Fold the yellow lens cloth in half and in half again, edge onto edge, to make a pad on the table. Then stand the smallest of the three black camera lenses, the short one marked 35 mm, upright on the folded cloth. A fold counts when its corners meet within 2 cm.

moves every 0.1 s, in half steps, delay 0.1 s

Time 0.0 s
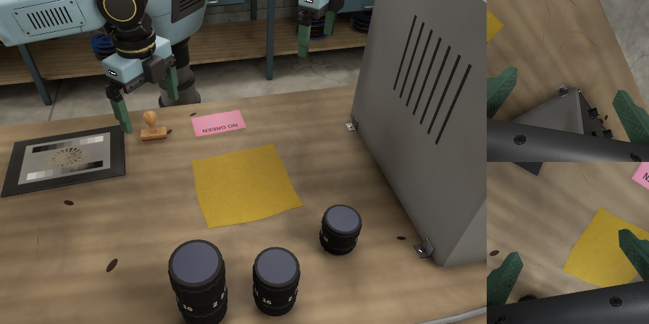C545 R454613396500600500558500582110e379571400 L535608452499600500558500582110e540564526

hold
R500496500 L500496500
R500486500e500484500 L500484500e500484500
R500470500e500468500 L500470500e500468500
R500456500e500458500 L500458500e500458500
R500450500e502456500 L500450500e498456500
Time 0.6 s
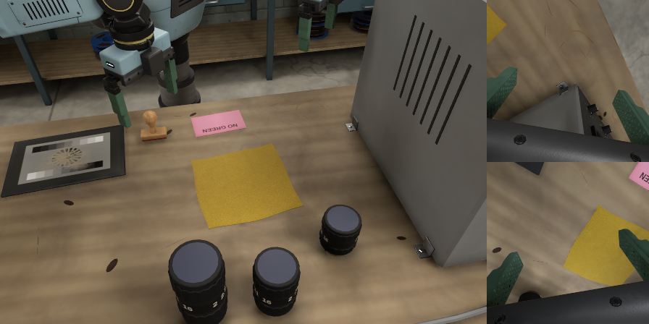C545 R454606396500600500558500582110e379565400 L535602452499600500558500582110e540558526

R500450500e502456500 L500448500e498454498
R500456500e500458500 L500456500e500458500
R500458500e500458500 L500460500e500458500
R500460500e500458500 L500460500e500460500
R500462500e500460500 L500462500e500460500
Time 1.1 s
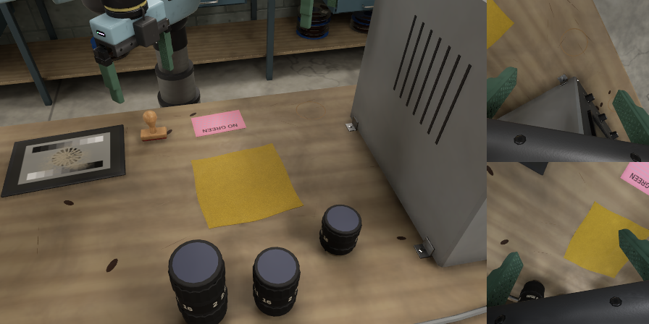C545 R454594396500600500558500582110e380553400 L535590452499600500558500582110e540546526

R500462500e500462500 L500462500e500462500
R500464500e500462500 L500462500e500462500
R500462500e500462500 L500460500e500462500
R500466500e500464500 L500466500e502464500
R500476500e498468500 L500478500e504470502
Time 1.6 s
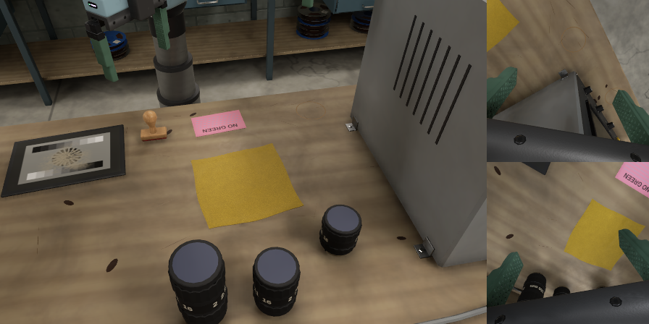C545 R454584396500600500558500582110e380543400 L535579452499600500558500582110e540536526

hold
R500500500
hold
hold
hold
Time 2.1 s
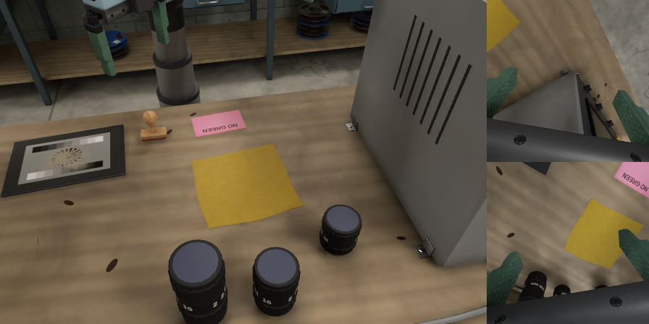C545 R454583396500600500558500582110e379541400 L535578452499600500558500582110e540534526

R511512495500514500460
R523524487500532500460
R532534484500544500460e529498491
R538540481500548500460
R540542481500550500460
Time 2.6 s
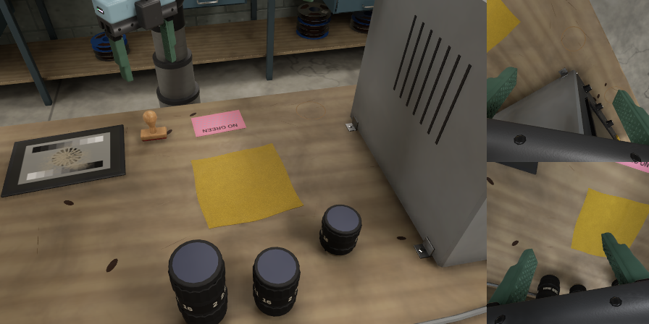C545 R460590393500600500579500561060e385540398 L535578452500600500558500582110e540534526

R540540481500552500472e539504487
R540542481500552500500e539504489
R540544479500552498500
R540542481498552498500
R540540481498552500500
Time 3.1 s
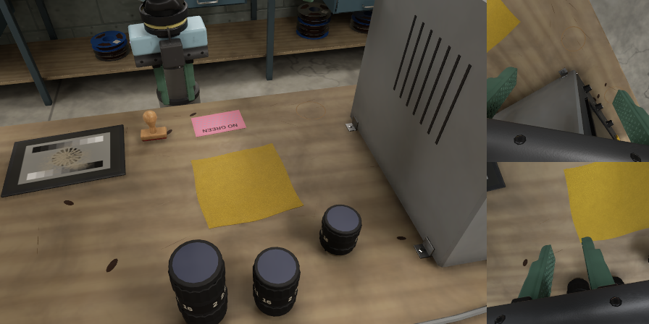C545 R472602388500600500599500516032e397540395 L535578452499600500558500582110e540534526

R540542481500552500500
R540542479500554500500
R540542479500552500500
R540542481500552498500e544518495
R540542481500552498500e544524495
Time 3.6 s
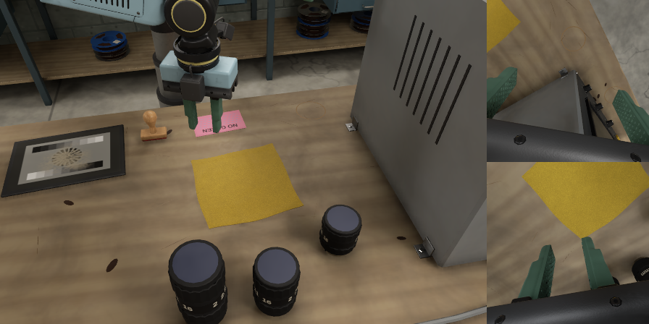C545 R483614383500600500594500467032e410542394 L535578452500600500558500582110e540534526

R540542481498552500500e548514500
R540542481498552500500
R540542481500552500500
R540542479500552500500
R540542479498552500500
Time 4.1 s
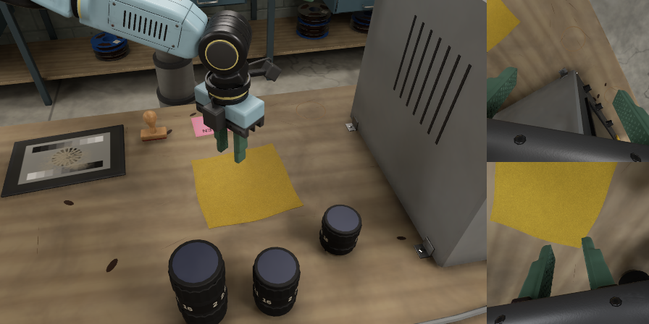C545 R494625377499600500567501426032e424547395 L535578452499600500558500582110e540534526

R538542481500552500500
R538542481500550498500
R534536484498544498500
R527528487498534500500
R515514492500518500500
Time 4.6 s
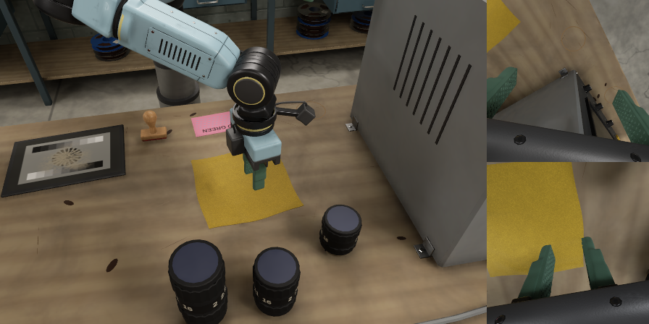C545 R503636373500600500530500405032e437554397 L535578452500600500558500582110e540534526

R504504498500506500500
hold
hold
R501526494
R501556488
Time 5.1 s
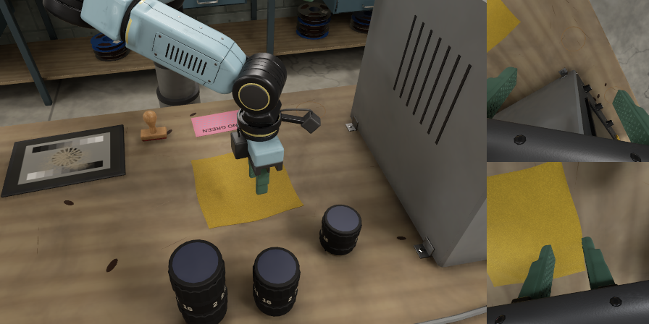C545 R504638372500600500528500404032e438556398 L535578452499600500558500582110e540534526

R500570486
R502566486
R501552490
R500534496
R500526498
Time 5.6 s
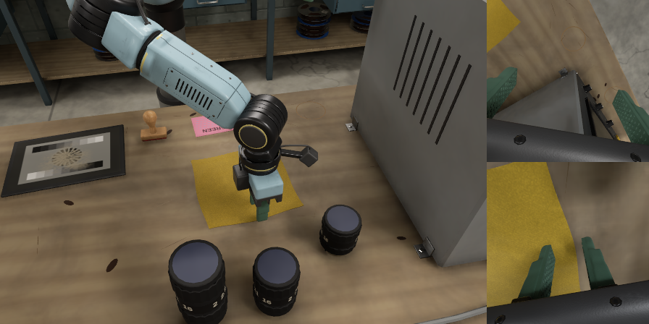C545 R504653369500600500528500404032e443567401 L535578452499600500558500582110e540534526

R500524500
R500514500
R500504500
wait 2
R500502500
R500504500
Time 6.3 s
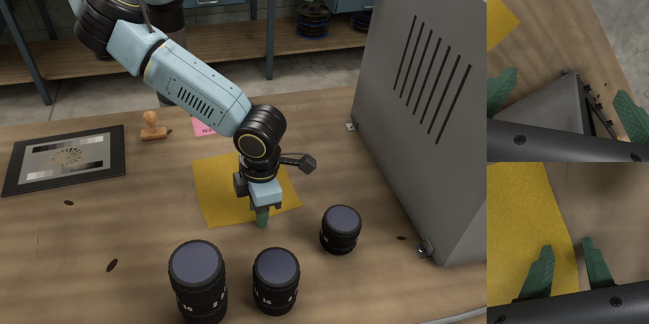C545 R504657369500600500528500404032e444569401 L535578452499600500558500582110e540534526

R500504500
hold
hold
R500500500500500500468
R500502500
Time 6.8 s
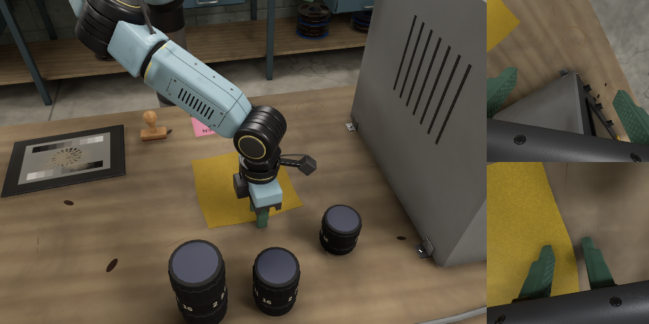C545 R504657369500600500528500404030e444569402 L535578452499600500558500582110e540535526

hold
hold
hold
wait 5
R500502500498500500500
R500500500490500497500
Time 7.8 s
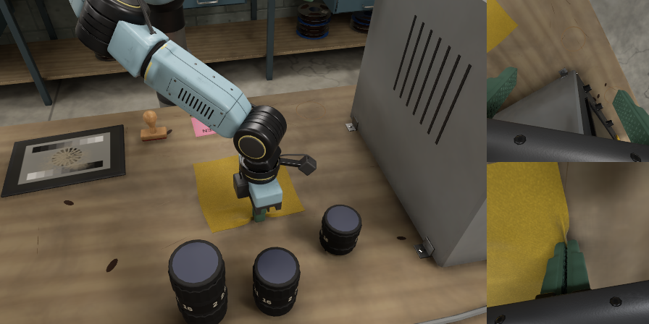C545 R504657369500600500528500404002e444569401 L535578452499600500558500582110e540535526

R498498502479500494500
R497496506471500491500
R497494508467500490500e476462487
R499492510465500490500e477478489
R499490508465502490500e483488492
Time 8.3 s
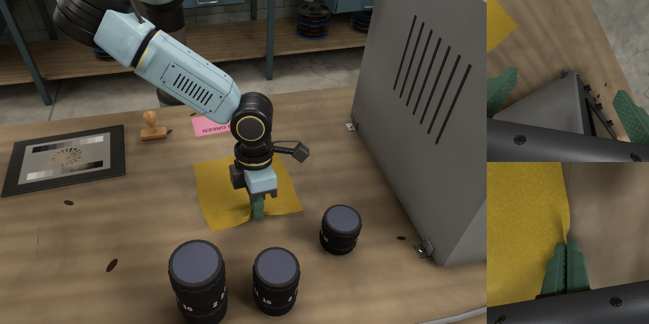C545 R503656371507597477527476407002e438561398 L535578452499600500558500582110e540534526

R497492508465502490500e483498494
R501486506465500490500e487508495
R499490508465500490500e490516497
R499488506465500490500e488522497
R499488508465500490500
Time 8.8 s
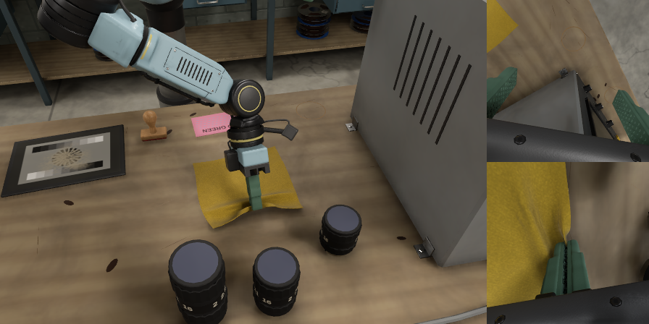C545 R503654374515584447523445420002e433563396 L535578452499600500558500582110e540534526

R497488512465500490500
R495486529469500492500
R489488546477500493500
R485490558483500494500
R481492565486500498500
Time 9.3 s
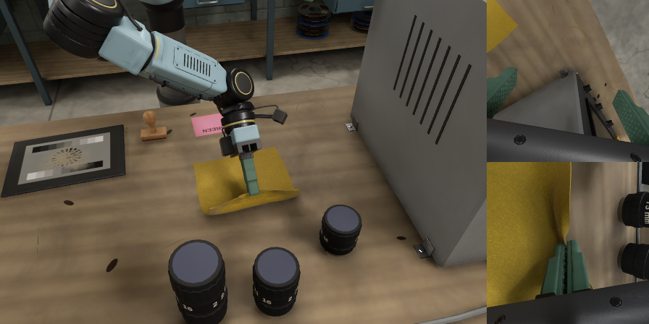C545 R500651382521565427518424437002e436567398 L535578452499600500558500582110e540534526

R482496569492502499500
R482500569
R483500562500500500500
R484500554
R490500531
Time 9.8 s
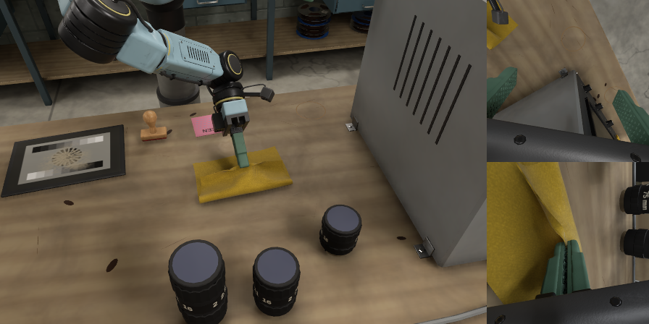C545 R495650400522562424517421441002e440571400 L535578452499600500558500582110e540534526

R497500510
hold
hold
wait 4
R500500500
hold
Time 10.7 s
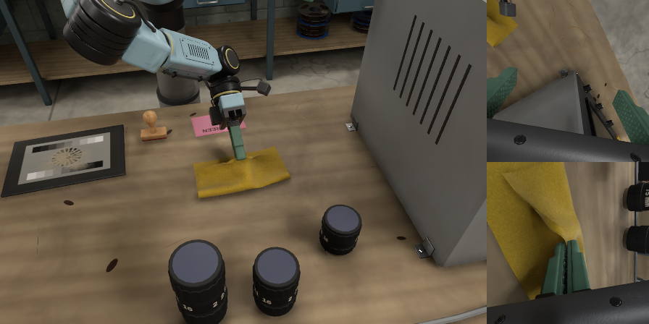C545 R495650402522562424517421441002e440571400 L535578452499600500558500582110e540534526

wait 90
R496506517502500502500e508498503
R492512531506500501500
R490514537508500503500
R492512533508500503500
R494508521
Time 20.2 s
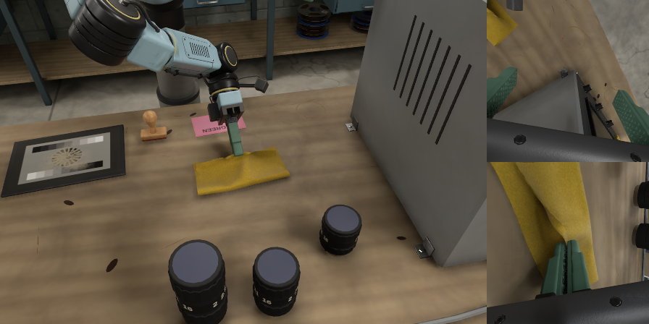C545 R493652409520566428518425436002e442572401 L535578452499600500558500582110e540534526

R499504508502500500500
hold
hold
R500500498500500500520
hold
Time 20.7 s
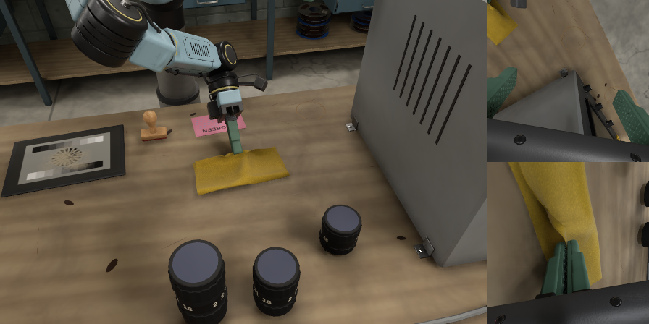C545 R492653410520567428518426436010e442573401 L535578452499600500558500582110e540534526

hold
hold
R500496502502500500500
R497476512512500503500
R496458521523502505500
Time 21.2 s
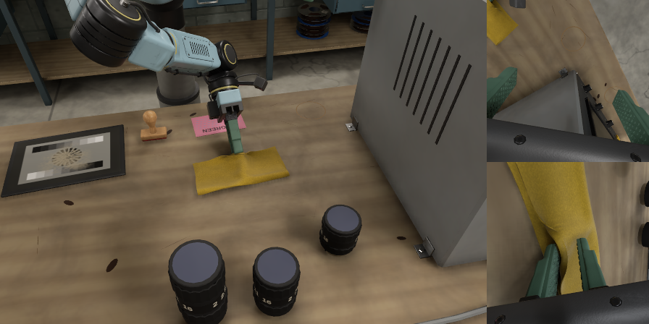C545 R492651411520570431519428433022e441571400 L535578452499600500558500582110e540534526

R502458516529514503500
R509470509530526497500
R514480500525536493500
R516488496523544489500
R519492492521548489500e504500502
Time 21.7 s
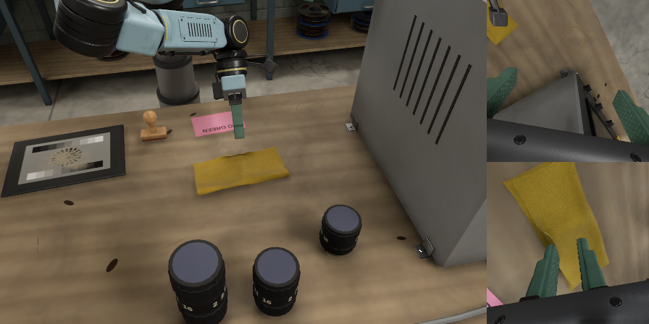C545 R495643413507585447496447415022e437567398 L535578452499600500558500582110e540534526

R521496491521548489500e508498503
R525496491519548488500e506506503
R523496491519546488500e502508502
R523494491521548488500
R525494493521548488500
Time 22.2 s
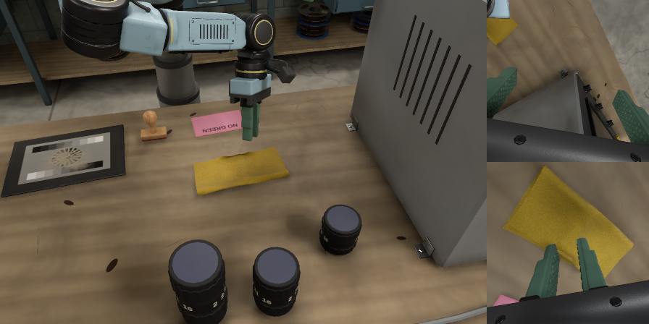C545 R501641411496593464452467419022e438568399 L535578452499600500558500582110e540534526

R525494493519546490500
R527494493519546490500
R527494493521546488500
R527494493521548488500
R525494491519548488500
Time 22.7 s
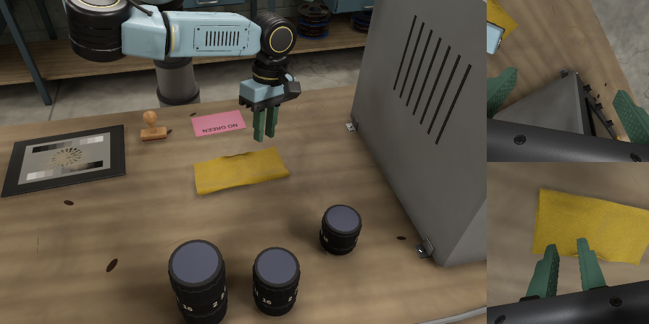C545 R508640409494599485418487444022e440570399 L535578452499600500558500582110e540534526

R527494493519546488500
R523494493517540490500
R520496496513530492500
R512498497507516495500
hold
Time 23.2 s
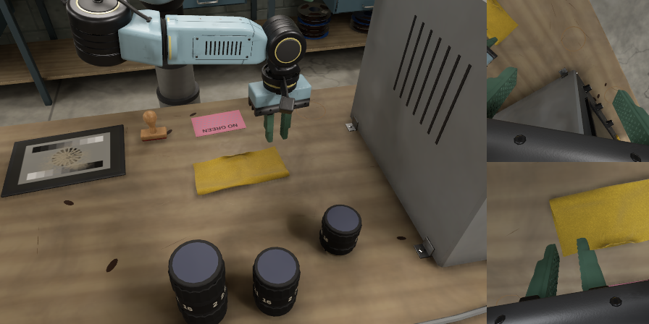C545 R514639408500600500404500472022e440572400 L535578452499600500558500582110e540534526

hold
R498500500500500500500
R498504502500500500511
R498524514
R497546527500502500500
R496560535
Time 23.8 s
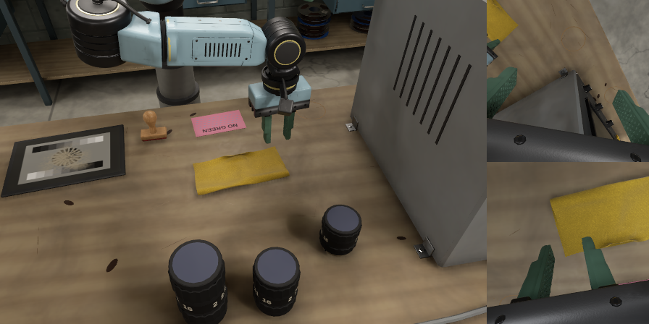C545 R514642410500600500404500472033e440574401 L535578452499600500558500582110e540534526

R496562535
R497550525
R499534512
R500526504
R500524502
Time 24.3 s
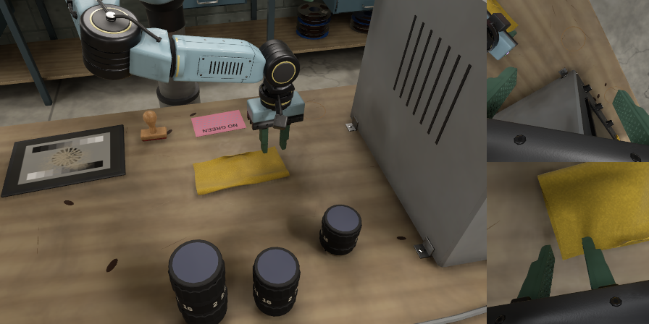C545 R513655416500600500404500473033e441580403 L535578452499600500558500582110e540534526

R500514500
hold
hold
R500502500
R500502500500500500467
hold
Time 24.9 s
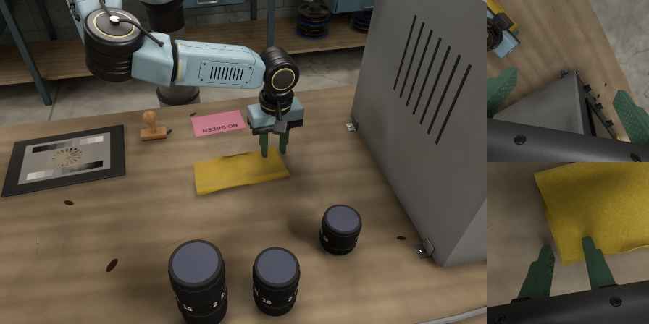C545 R513658416500600500404500473033e441581403 L535578452499600500558500582110e540534526

hold
hold
R500504500
hold
hold
hold
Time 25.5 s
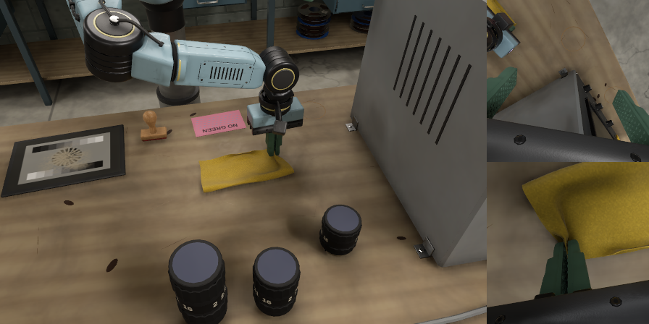C545 R513658416500600500404500473003e441581403 L535578452499600500558500582110e540534526

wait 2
R500504500500500498500
R498502500503500490500
R496500498506500481500
R492498497507500475500e445496478
R492496497508500469500
R492494497508500467500
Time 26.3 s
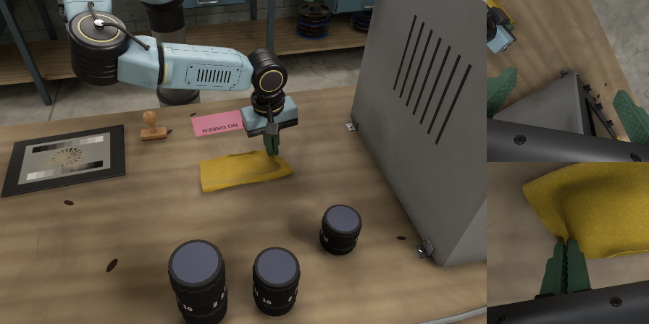C545 R512657416515599504405515473003e431581399 L535578452499600500558500582110e540534526

R492494497508500467500
R492492497508500467500
R492490499508500467500
R492490499510500469500
R492490497510500469500
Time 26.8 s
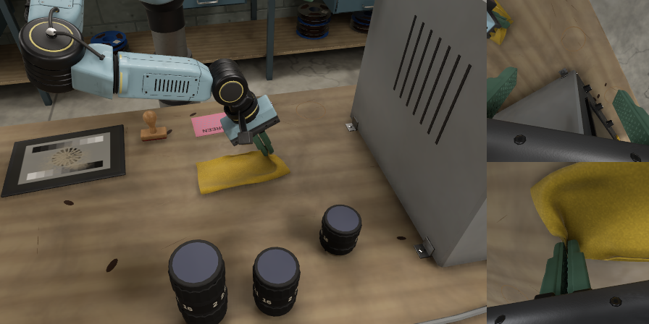C545 R509655416544589512414546476003e413582396 L535578452499600500558500582110e540534526

R492490497508500467500
R490490499508498467500
R492490499507498473500
R494492497506500479500
R496498498503500488500
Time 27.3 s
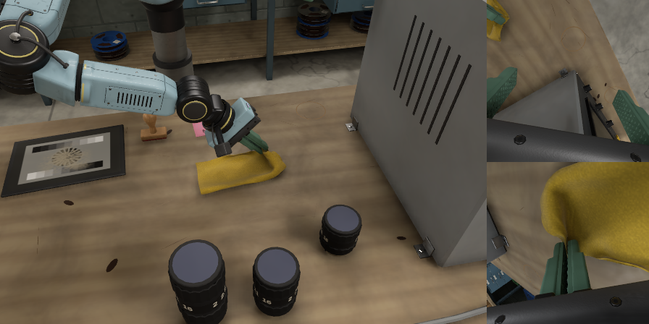C545 R507652415566572519430569480003e401583397 L535578452499600500558500582110e540534526

R500500500501500494500
R500500500
hold
hold
hold
R477490495501500494500
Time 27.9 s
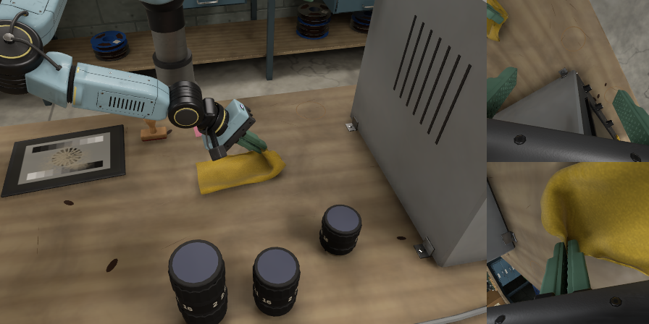C545 R507652415570569519433572481003e400583397 L535578452499600500558500582110e540534526

R452482489505500487500
R436480487505500487500
R432482486505498489500
R432488484503498492500
R431494482
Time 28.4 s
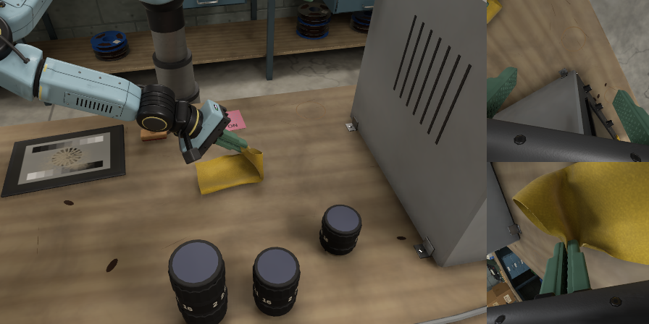C545 R492648411575562521440578484003e383576399 L535578452499600500558500582110e540534526

R434498486
R446498488500498500500
R469500492
hold
hold
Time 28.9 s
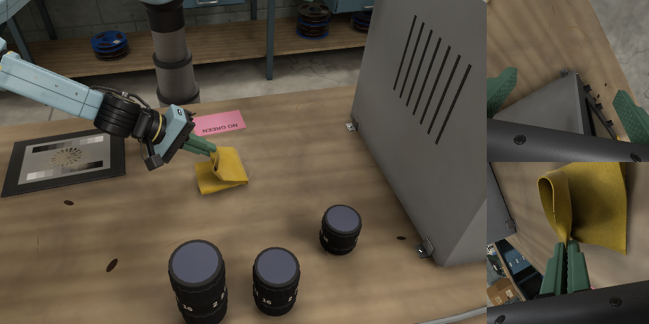C545 R479648407576562521440579484003e375571401 L535578452499600500558500582110e540534526

hold
hold
hold
R491506495500500502500
R481512490498500504500
R475514489499500506500
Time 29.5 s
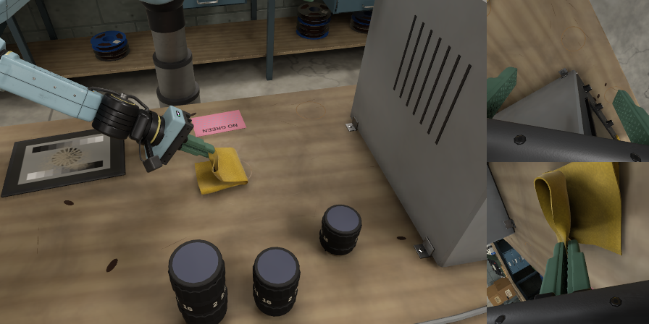C545 R477649406575563521439578483003e374571401 L535578452499600500558500582110e540534526

R477514489499500506500
R479516488499500506500
R479514490498500504500
R485508494
hold
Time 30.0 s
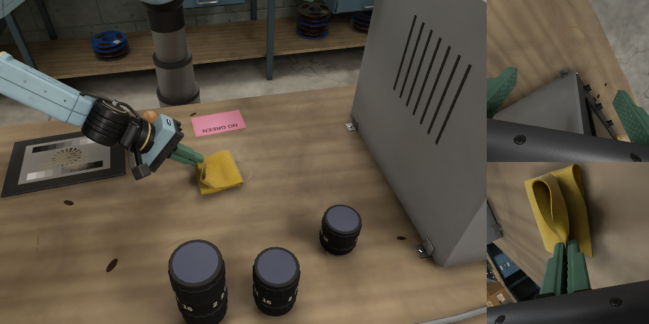C545 R471652403572567520436575482003e372570402 L535578452499600500558500582110e540534526

hold
hold
hold
R500500500500500500519
hold
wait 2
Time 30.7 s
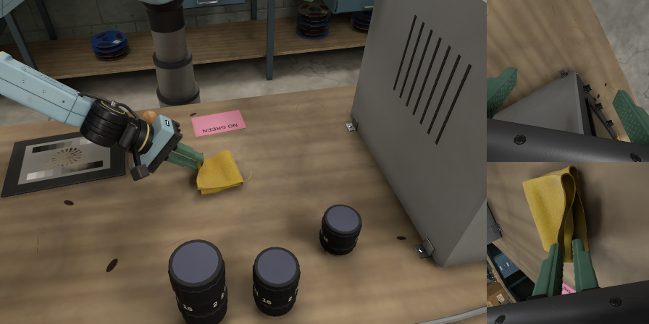C545 R471652403572567520436574482022e372570402 L535578452499600500558500582110e540534526

R500500500500500502500
R500504502497500512500
R498506502495500523500
R498506502491500529500
R494508501489500542500
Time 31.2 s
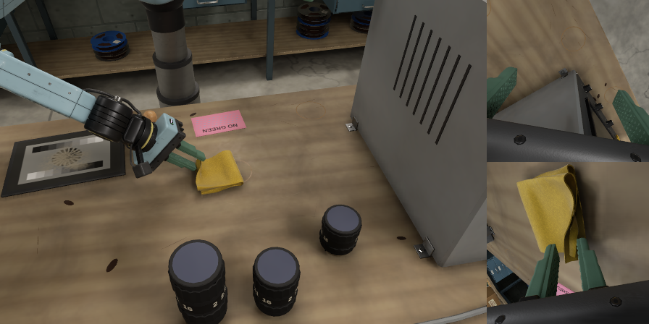C545 R471653404564575519428566480022e374569401 L535578452499600500558500582110e540534526

R494508499486502550500e542506483
R493508495482504554500e554510480
R493506495482502554500e562518481
R490506497484502554500
R483504496487502548500
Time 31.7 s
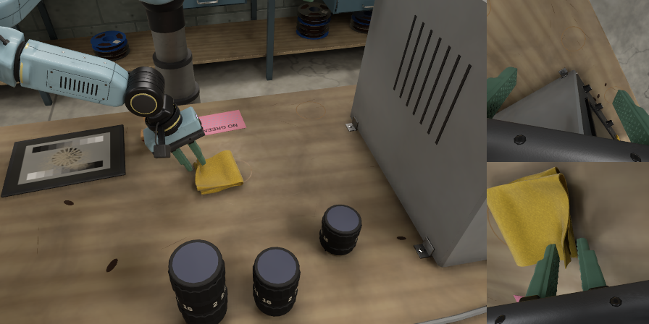C545 R470655404523597506406524474022e389573396 L535578452499600500558500582110e540534526

R465504492492500535500
R452494487494500521500
R463466490495498509500
R494440497494496501500
R545446509487494495500
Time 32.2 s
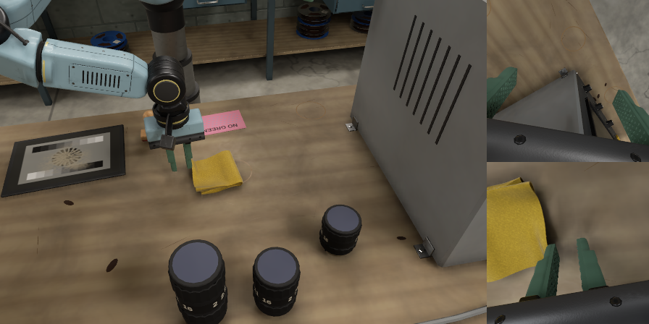C545 R462650401501600498404500472022e390571396 L535578452500600500558500582110e540534526

R584462516481492492500
R603470518479490488500
R603470518477490489500
R601468518477490489500
R597470519479490488500
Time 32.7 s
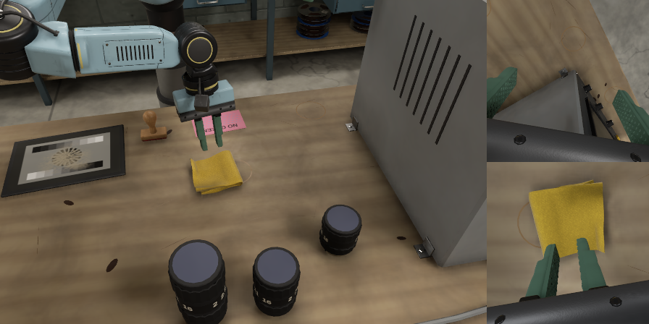C545 R485640406510598481407502464022e410575394 L535578452500600500558500582110e540534526

R584474516481492490500
R562482513487494493500e559498507
R531490506494498497500
hold
hold
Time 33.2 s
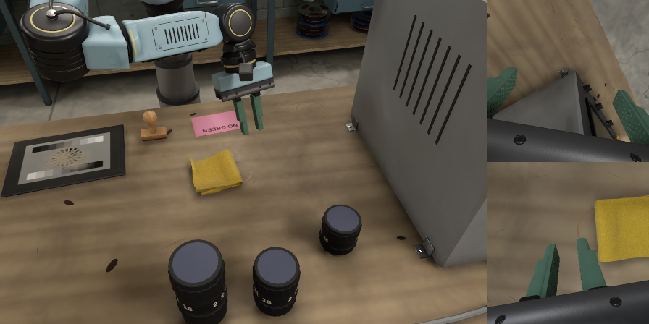C545 R501635409517594469409503459022e423575396 L535578452499600500558500582110e540534526

hold
R516498478494496497540
R533494452485494494540
R546490432479492490540
R553490419477492489540
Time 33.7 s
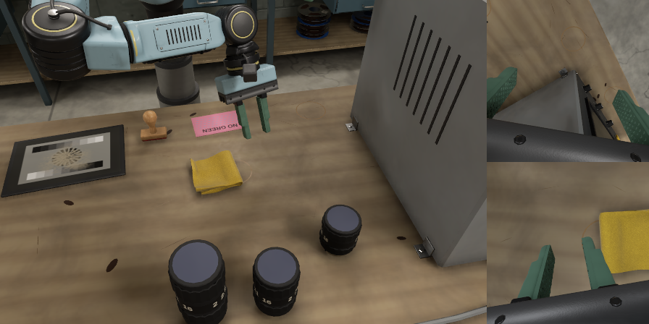C545 R506634403521591463410503456047e424575396 L535578452499600500558500582110e540534526

R556488413474492487540
R558488413474490487537
R558486415472490487500e519496504
R556486415472490487500e523496505
R558486415474490485500e527500507
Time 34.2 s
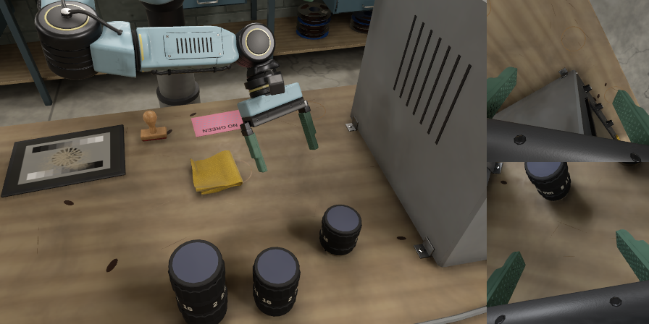C545 R522631379535576446415502448106e430575397 L535578452500600500558500582110e540534526

R555488417474492487500
R546488430479492488500
R534492448483494492500
R517496472
R505498491
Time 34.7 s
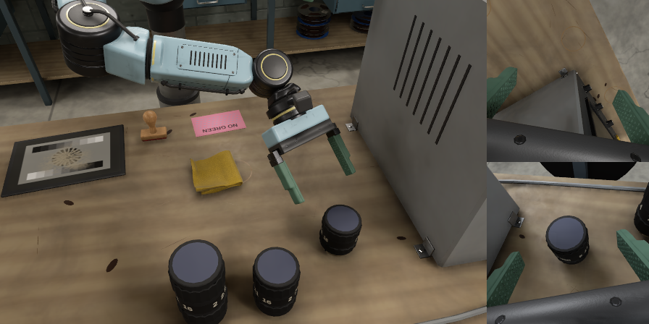C545 R534628361545561435418499442106e436576399 L535578452499600500558500582110e540534526

hold
hold
R507522495500500498500
R514544486
R518552478
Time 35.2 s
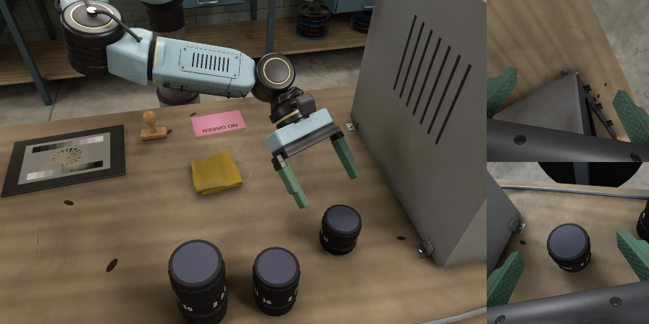C545 R535631360546560435418500442106e438579401 L535578452500600500558500582110e540534526

R519548474
R521544471
R521544471
R521542471
R517536476
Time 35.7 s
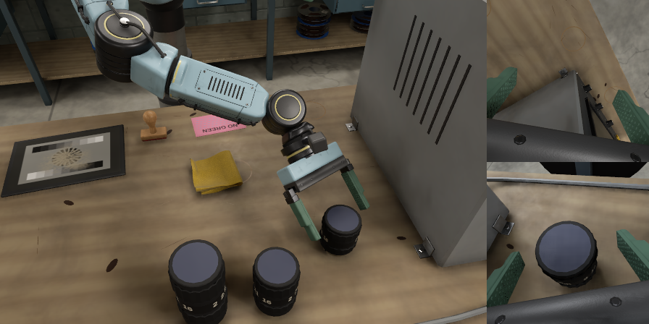C545 R541644353546560435418500442106e449585408 L535578452500600500558500582110e540534526

R509522487
hold
R500500498
hold
hold
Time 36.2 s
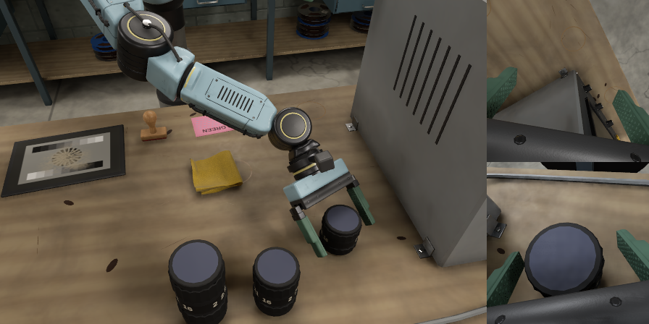C545 R543648350546560435418500442106e452586412 L535578452500600500558500582110e540534526

R500500500500500500460
R500500500500500500460
R500500500500500500460
R500500500500500500468
hold
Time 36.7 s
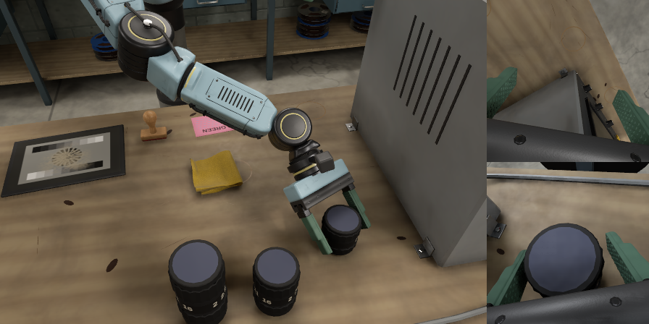C545 R543648350546560435418500442069e452586412 L535578452499600500558500582110e540534526

hold
hold
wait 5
R498494500
R491470505500508500500
R479444512500516500500
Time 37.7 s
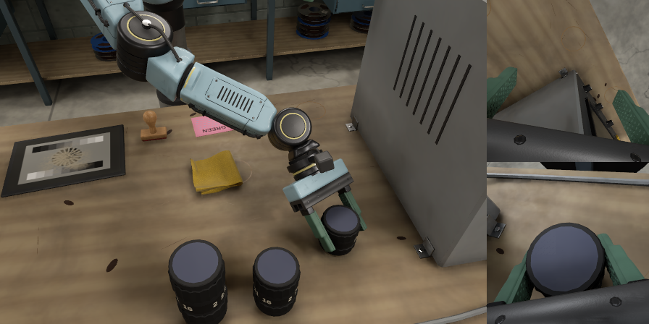C545 R542646350545560434417500444066e450585410 L535578452499600500558500582110e540534526

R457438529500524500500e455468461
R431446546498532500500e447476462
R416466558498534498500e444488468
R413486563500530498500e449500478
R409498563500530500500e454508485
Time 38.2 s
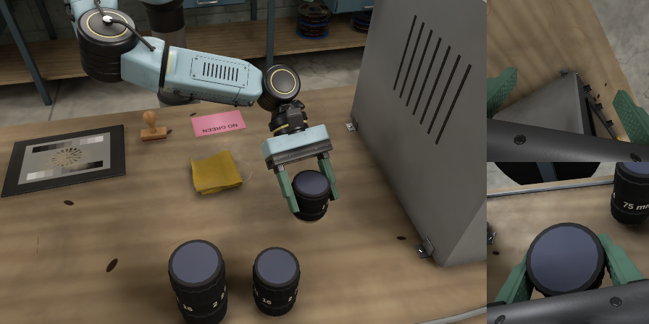C545 R524635362526560424405500468066e437581401 L535578452499600500558500582110e540534526

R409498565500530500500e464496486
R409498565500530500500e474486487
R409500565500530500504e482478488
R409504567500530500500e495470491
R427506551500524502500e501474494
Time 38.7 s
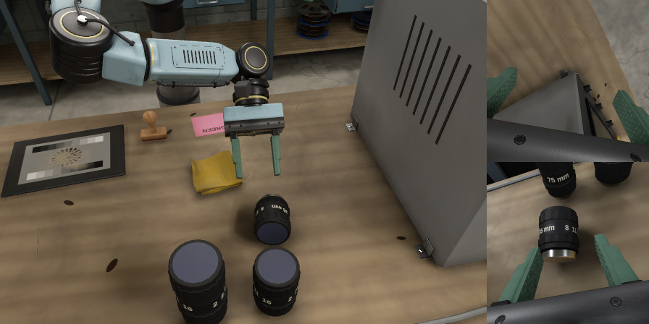C545 R499635380505560420400501494060e430577397 L535578452499600500558500582110e540534526

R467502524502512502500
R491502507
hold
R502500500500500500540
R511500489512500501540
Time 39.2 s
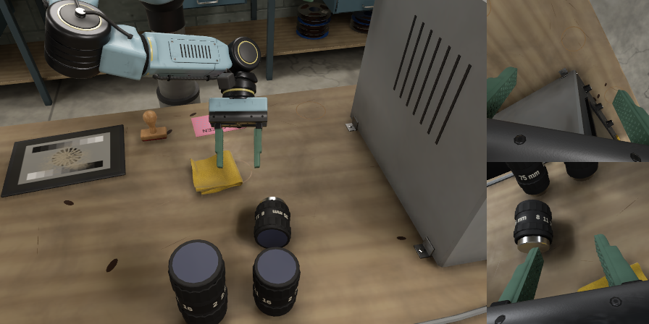C545 R494635382500560420400500500065e430575397 L535578452499600500558500582110e540534526

R521502473528502499540
R529504458540504499527
R537504451548504500500
R541502451552502498500
R543500453554502498500
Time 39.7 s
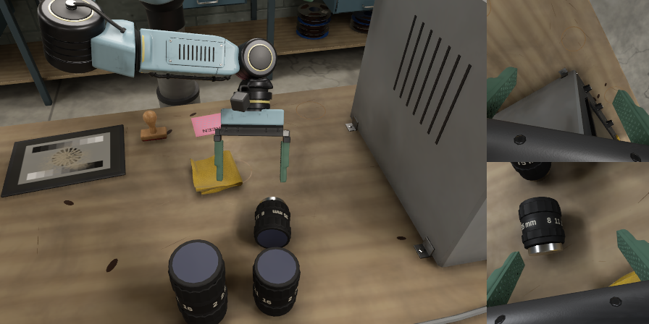C545 R503636372498585448400500503106e430572397 L535578452499600500558500582110e540534526

R536500460546502499500
R531500468538502498500
R518500482524502497500
hold
hold
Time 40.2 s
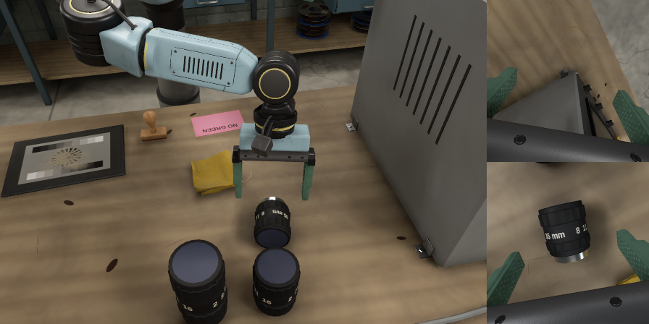C545 R510636365499597475400500505106e438571399 L535578452499600500558500582110e540534526

hold
R499524490
R500548480
R498558482
R498554486
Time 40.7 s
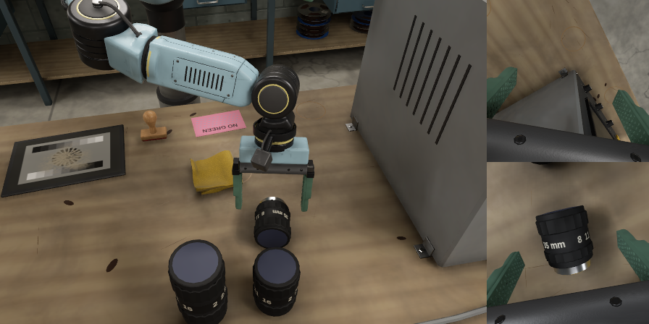C545 R509644362499597474400500505106e440575401 L535578452499600500558500582110e540534526

R499554490
R499546492
R500528496
R500508498
hold
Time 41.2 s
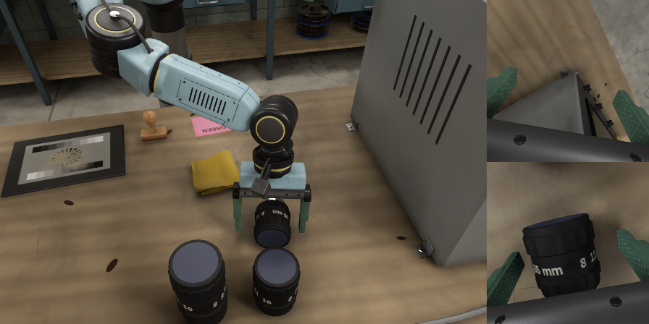C545 R509653360499597474400500505106e443579404 L535578452499600500558500582110e540534526

hold
R500500500500500502460
R500500500500500502460
R500500500500500500460
R500500500500500500461
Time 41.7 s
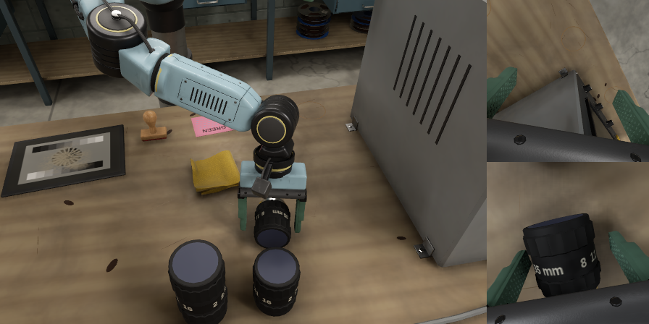C545 R509653360498597474400500505075e444579404 L535578452499600500558500582110e540534526

hold
R500502500500500500500
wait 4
R500498502500502500500
R502478516500508500500
R504458536500516500500
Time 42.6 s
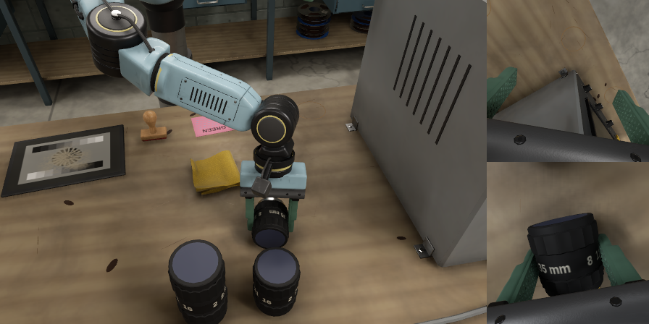C545 R509653361498597474400499506063e443579403 L535578452499600500558500582110e540534526

R510458565500524498500
R511474591500528500500
R512488603500528500500
R512496603500528500500
R511502595500526500500
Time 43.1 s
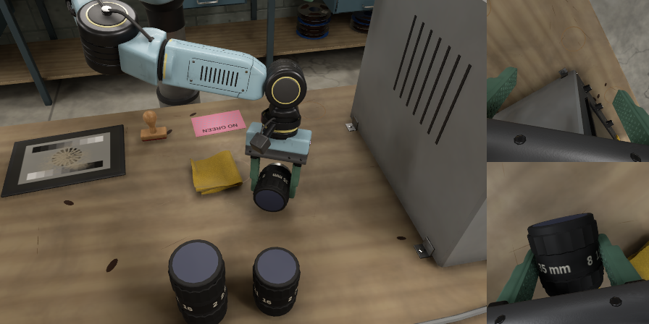C545 R511646382493597475404500529063e442578402 L535578452499600500558500582110e540534526

R512506581500522500500
R509514555500514500500e515506510
R504520536
R502524520
R502526514
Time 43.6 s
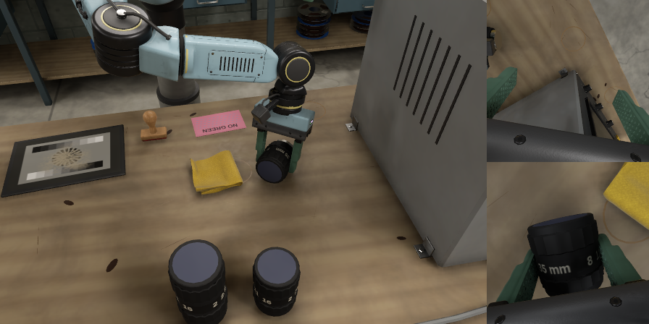C545 R513650399489597477409500542063e446581405 L535578452499600500558500582110e540534526

R501516508
R500504504500500500500
hold
hold
R500502500500500500529
hold
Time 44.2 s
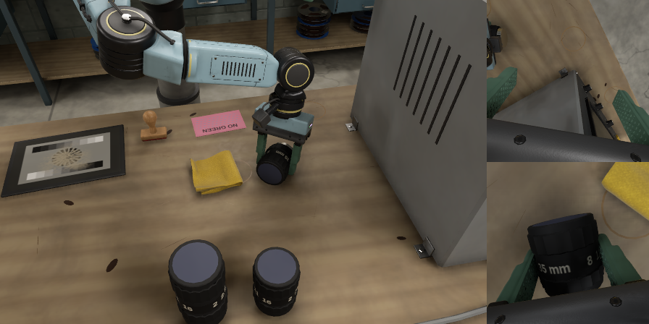C545 R513653400489597477409500542063e446582406 L535578452499600500558500582110e540534526

hold
hold
hold
hold
R500500502506500497500
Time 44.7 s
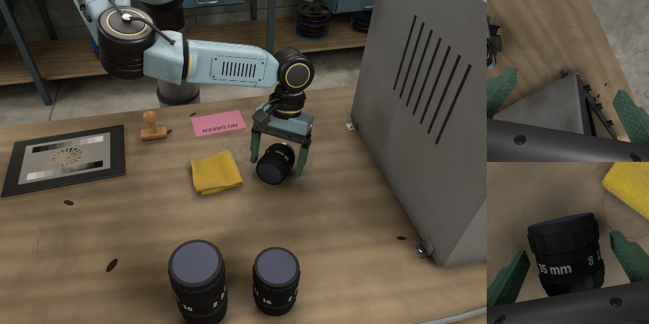C545 R513653400489597477409500542092e446582406 L535578452499600500558500582110e540534526

R502500502517500492500
R502500504529500487500
R503500506538500483500
R503498508542500481500
R503498508542500479500
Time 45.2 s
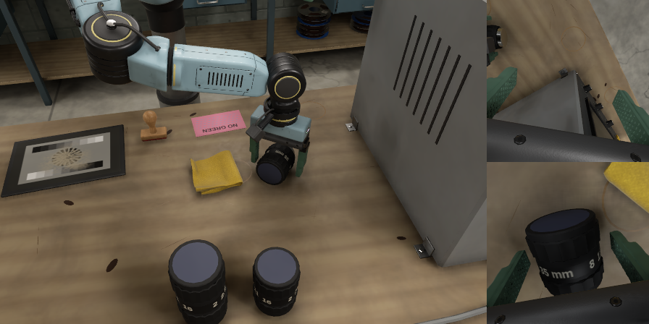C545 R514653402501600504409499542092e439583403 L535578452499600500558500582110e540534526

R503498510540500479500
R503498508542500481500
R505498507542500481500
R505496507542500479500
R503496508538500481500
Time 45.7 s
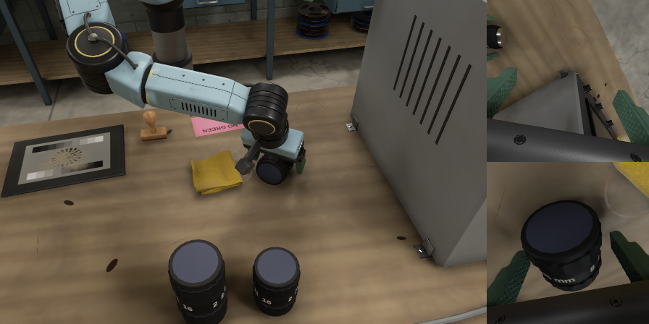C545 R515653404519589542409500542092e434588403 L535578452499600500558500582110e540534526

R501496506532500484500
R503498506521498489500
R502500502509500495500
hold
R498500500
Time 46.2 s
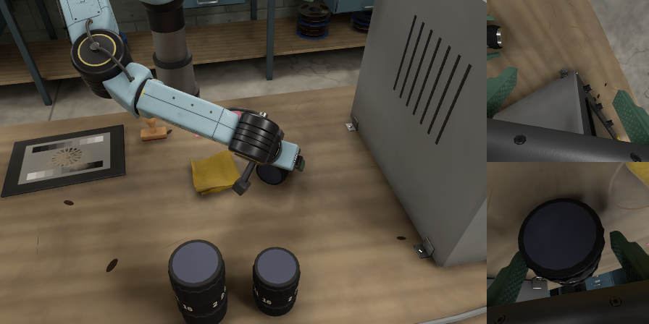C545 R516652404526578556409500542092e435591404 L535578452499600500558500582110e540534526

hold
hold
R500500500500500500460
R500500500500500500460
R500500500500500500463
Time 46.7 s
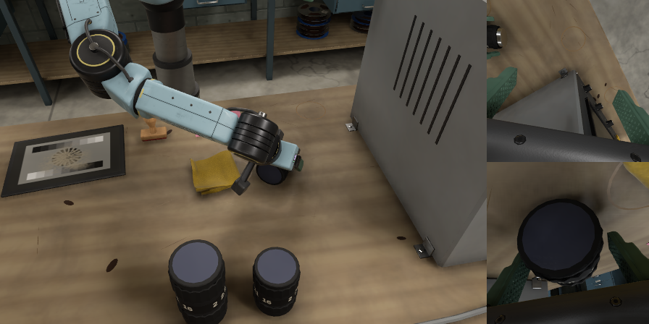C545 R515652405526578556409500542072e434591404 L535578452499600500558500582110e540534526

hold
hold
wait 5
R500496500494498503500
R498486496483496506500
R497474494473496509500
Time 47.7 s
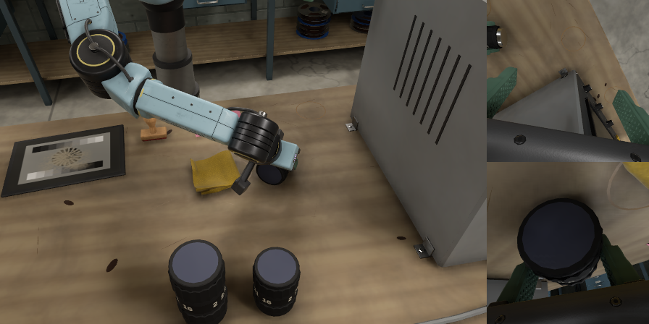C545 R515652405524581554409500541062e434590403 L535578452499600500558500582110e540534526

R497464492469496510500
R493464493467496510500
R489468491465496510500
R483474492465496512500
R479478492465496512500
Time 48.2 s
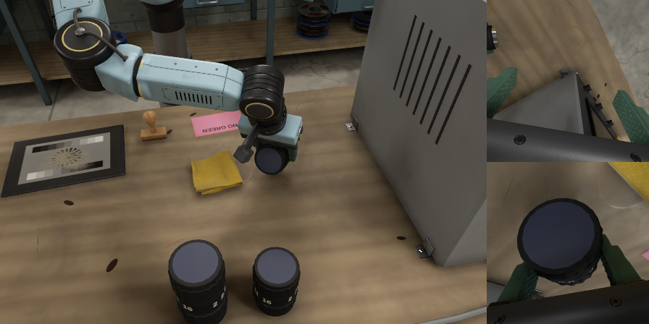C545 R513644402514595527407504537062e431582399 L535578452499600500558500582110e540534526

R473482493467494510500
R467486492467494510500
R463490492465496512500
R461494494465496512500
R459494495465496512500
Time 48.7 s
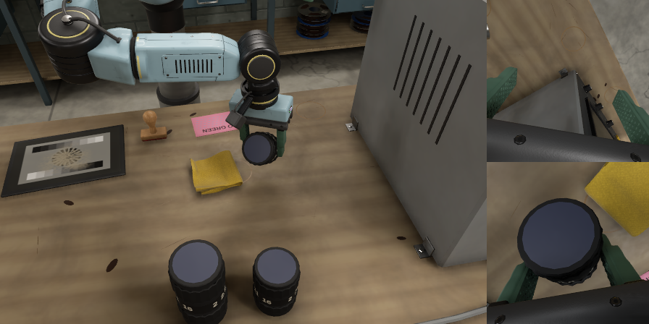C545 R505641400504600495405505531062e427577397 L535578452499600500558500582110e540534526

R459494495465494512500
R461494493465494512500
R461492493465496512500
R459492495465496512500
R459492497465496510500
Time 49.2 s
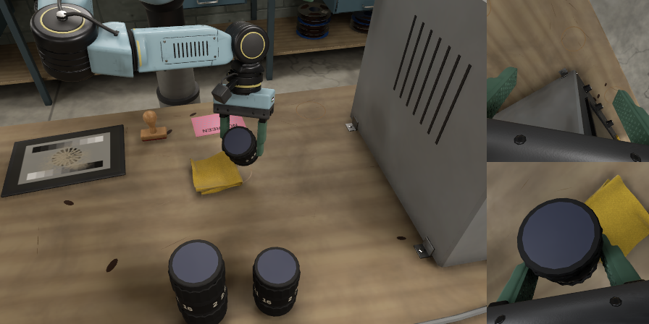C545 R494640398494592462403504525062e425576396 L535578452499600500558500582110e540534526

R459492497467496510500
R459492497465496512500
R461492496465496512500e510494501
R467496496467494512500e520486502
R473504497473496509500e523488503
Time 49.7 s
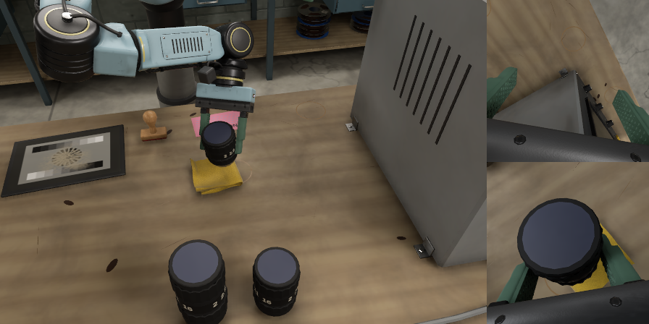C545 R483638397489575434402502519062e427575396 L535578452499600500558500582110e540534526

R480522500483498506500e521494504
R488526501e517498504
R494514501498500502500
hold
hold
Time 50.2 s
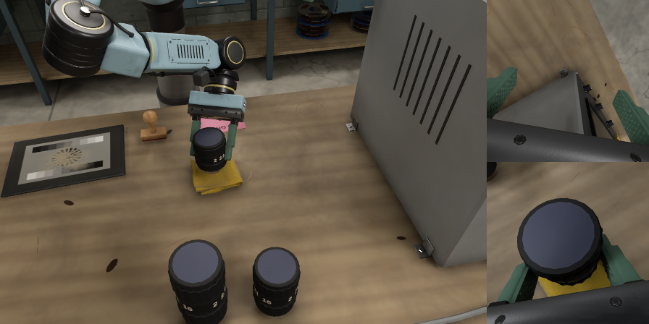C545 R479642396487566426402500517062e430574397 L535578452499600500558500582110e540535526

R506510503496500504500e521498506
R511522507495500507500e540496511
R511526507495500505500
R506524503
R502522502500500502500
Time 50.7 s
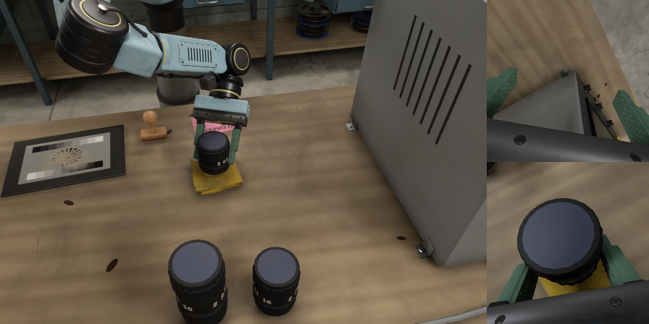C545 R481647397485563424402497517062e436576399 L535578452499600500558500582110e540534526

R500520500
R500512502
hold
hold
hold
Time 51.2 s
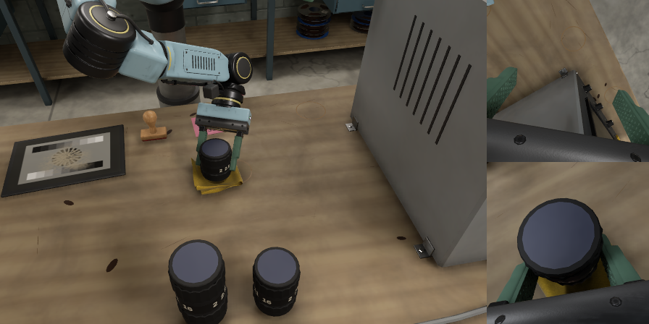C545 R481651397484564424402496517062e437577400 L535578452499600500558500582110e540534526

R500500500500500500530
hold
hold
hold
hold
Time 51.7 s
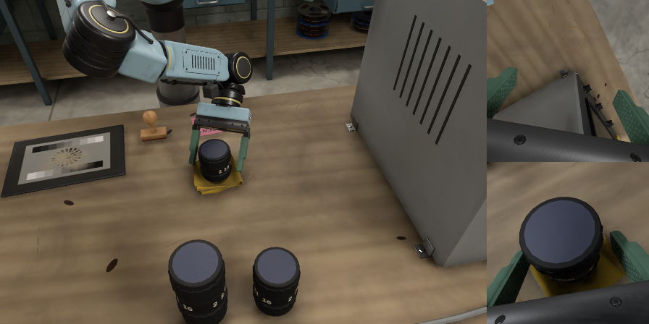C545 R481651397484564424402496517092e437577400 L535578452499600500558500582110e540534526

hold
R500496502
R501480510
R504460520
R505444528e518460498
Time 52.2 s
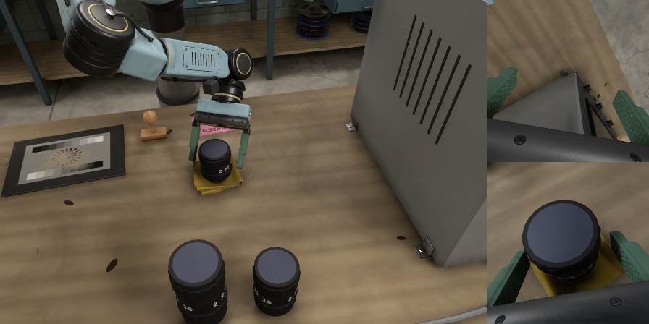C545 R481646400484564425402496517092e437576400 L535578452499600500558500582110e540534526

R508436531e526444499
R508424537e531440504
R509418541e533434508
R508428537e536430512
R505446528500500500500e530434515 Le500502498
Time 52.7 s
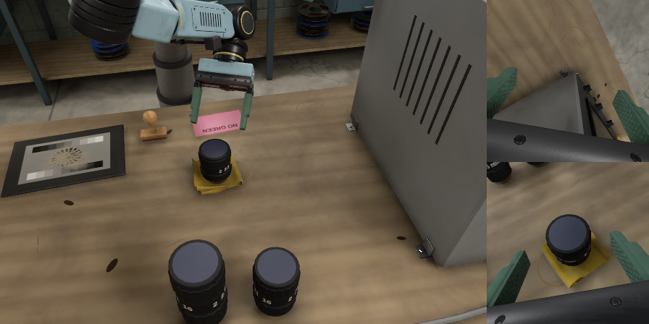C545 R483627409484563424402496517092e445559401 L535578452499600500558500582110e540534526

R504470514e517458510
hold
hold
hold
hold
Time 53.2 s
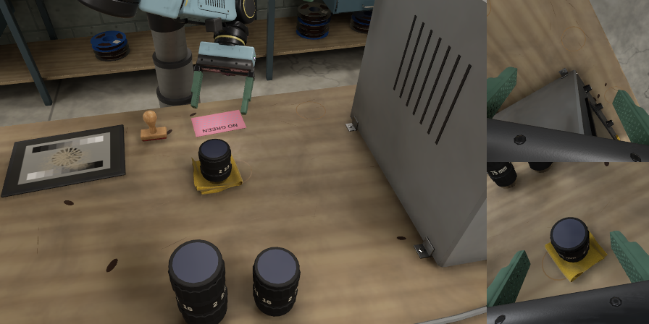C545 R484623411484563424402496517092e448553402 L535578452499600500558500582110e540534526

hold
hold
hold
hold
hold
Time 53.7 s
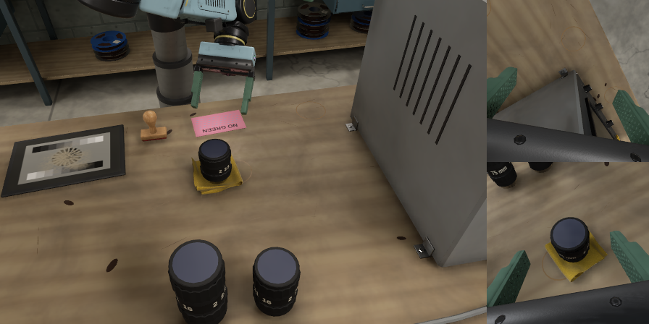C545 R484623411484563424402496517092e448553402 L535578452499600500558500582110e540534526

hold
hold
hold
hold
hold
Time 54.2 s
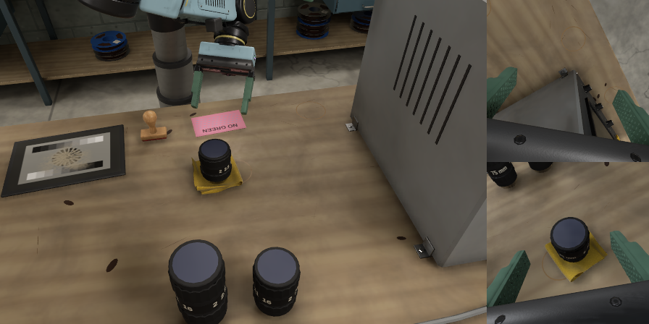C545 R484623411484563424402496517092e448553402 L535578452499600500558500582110e540534526

done
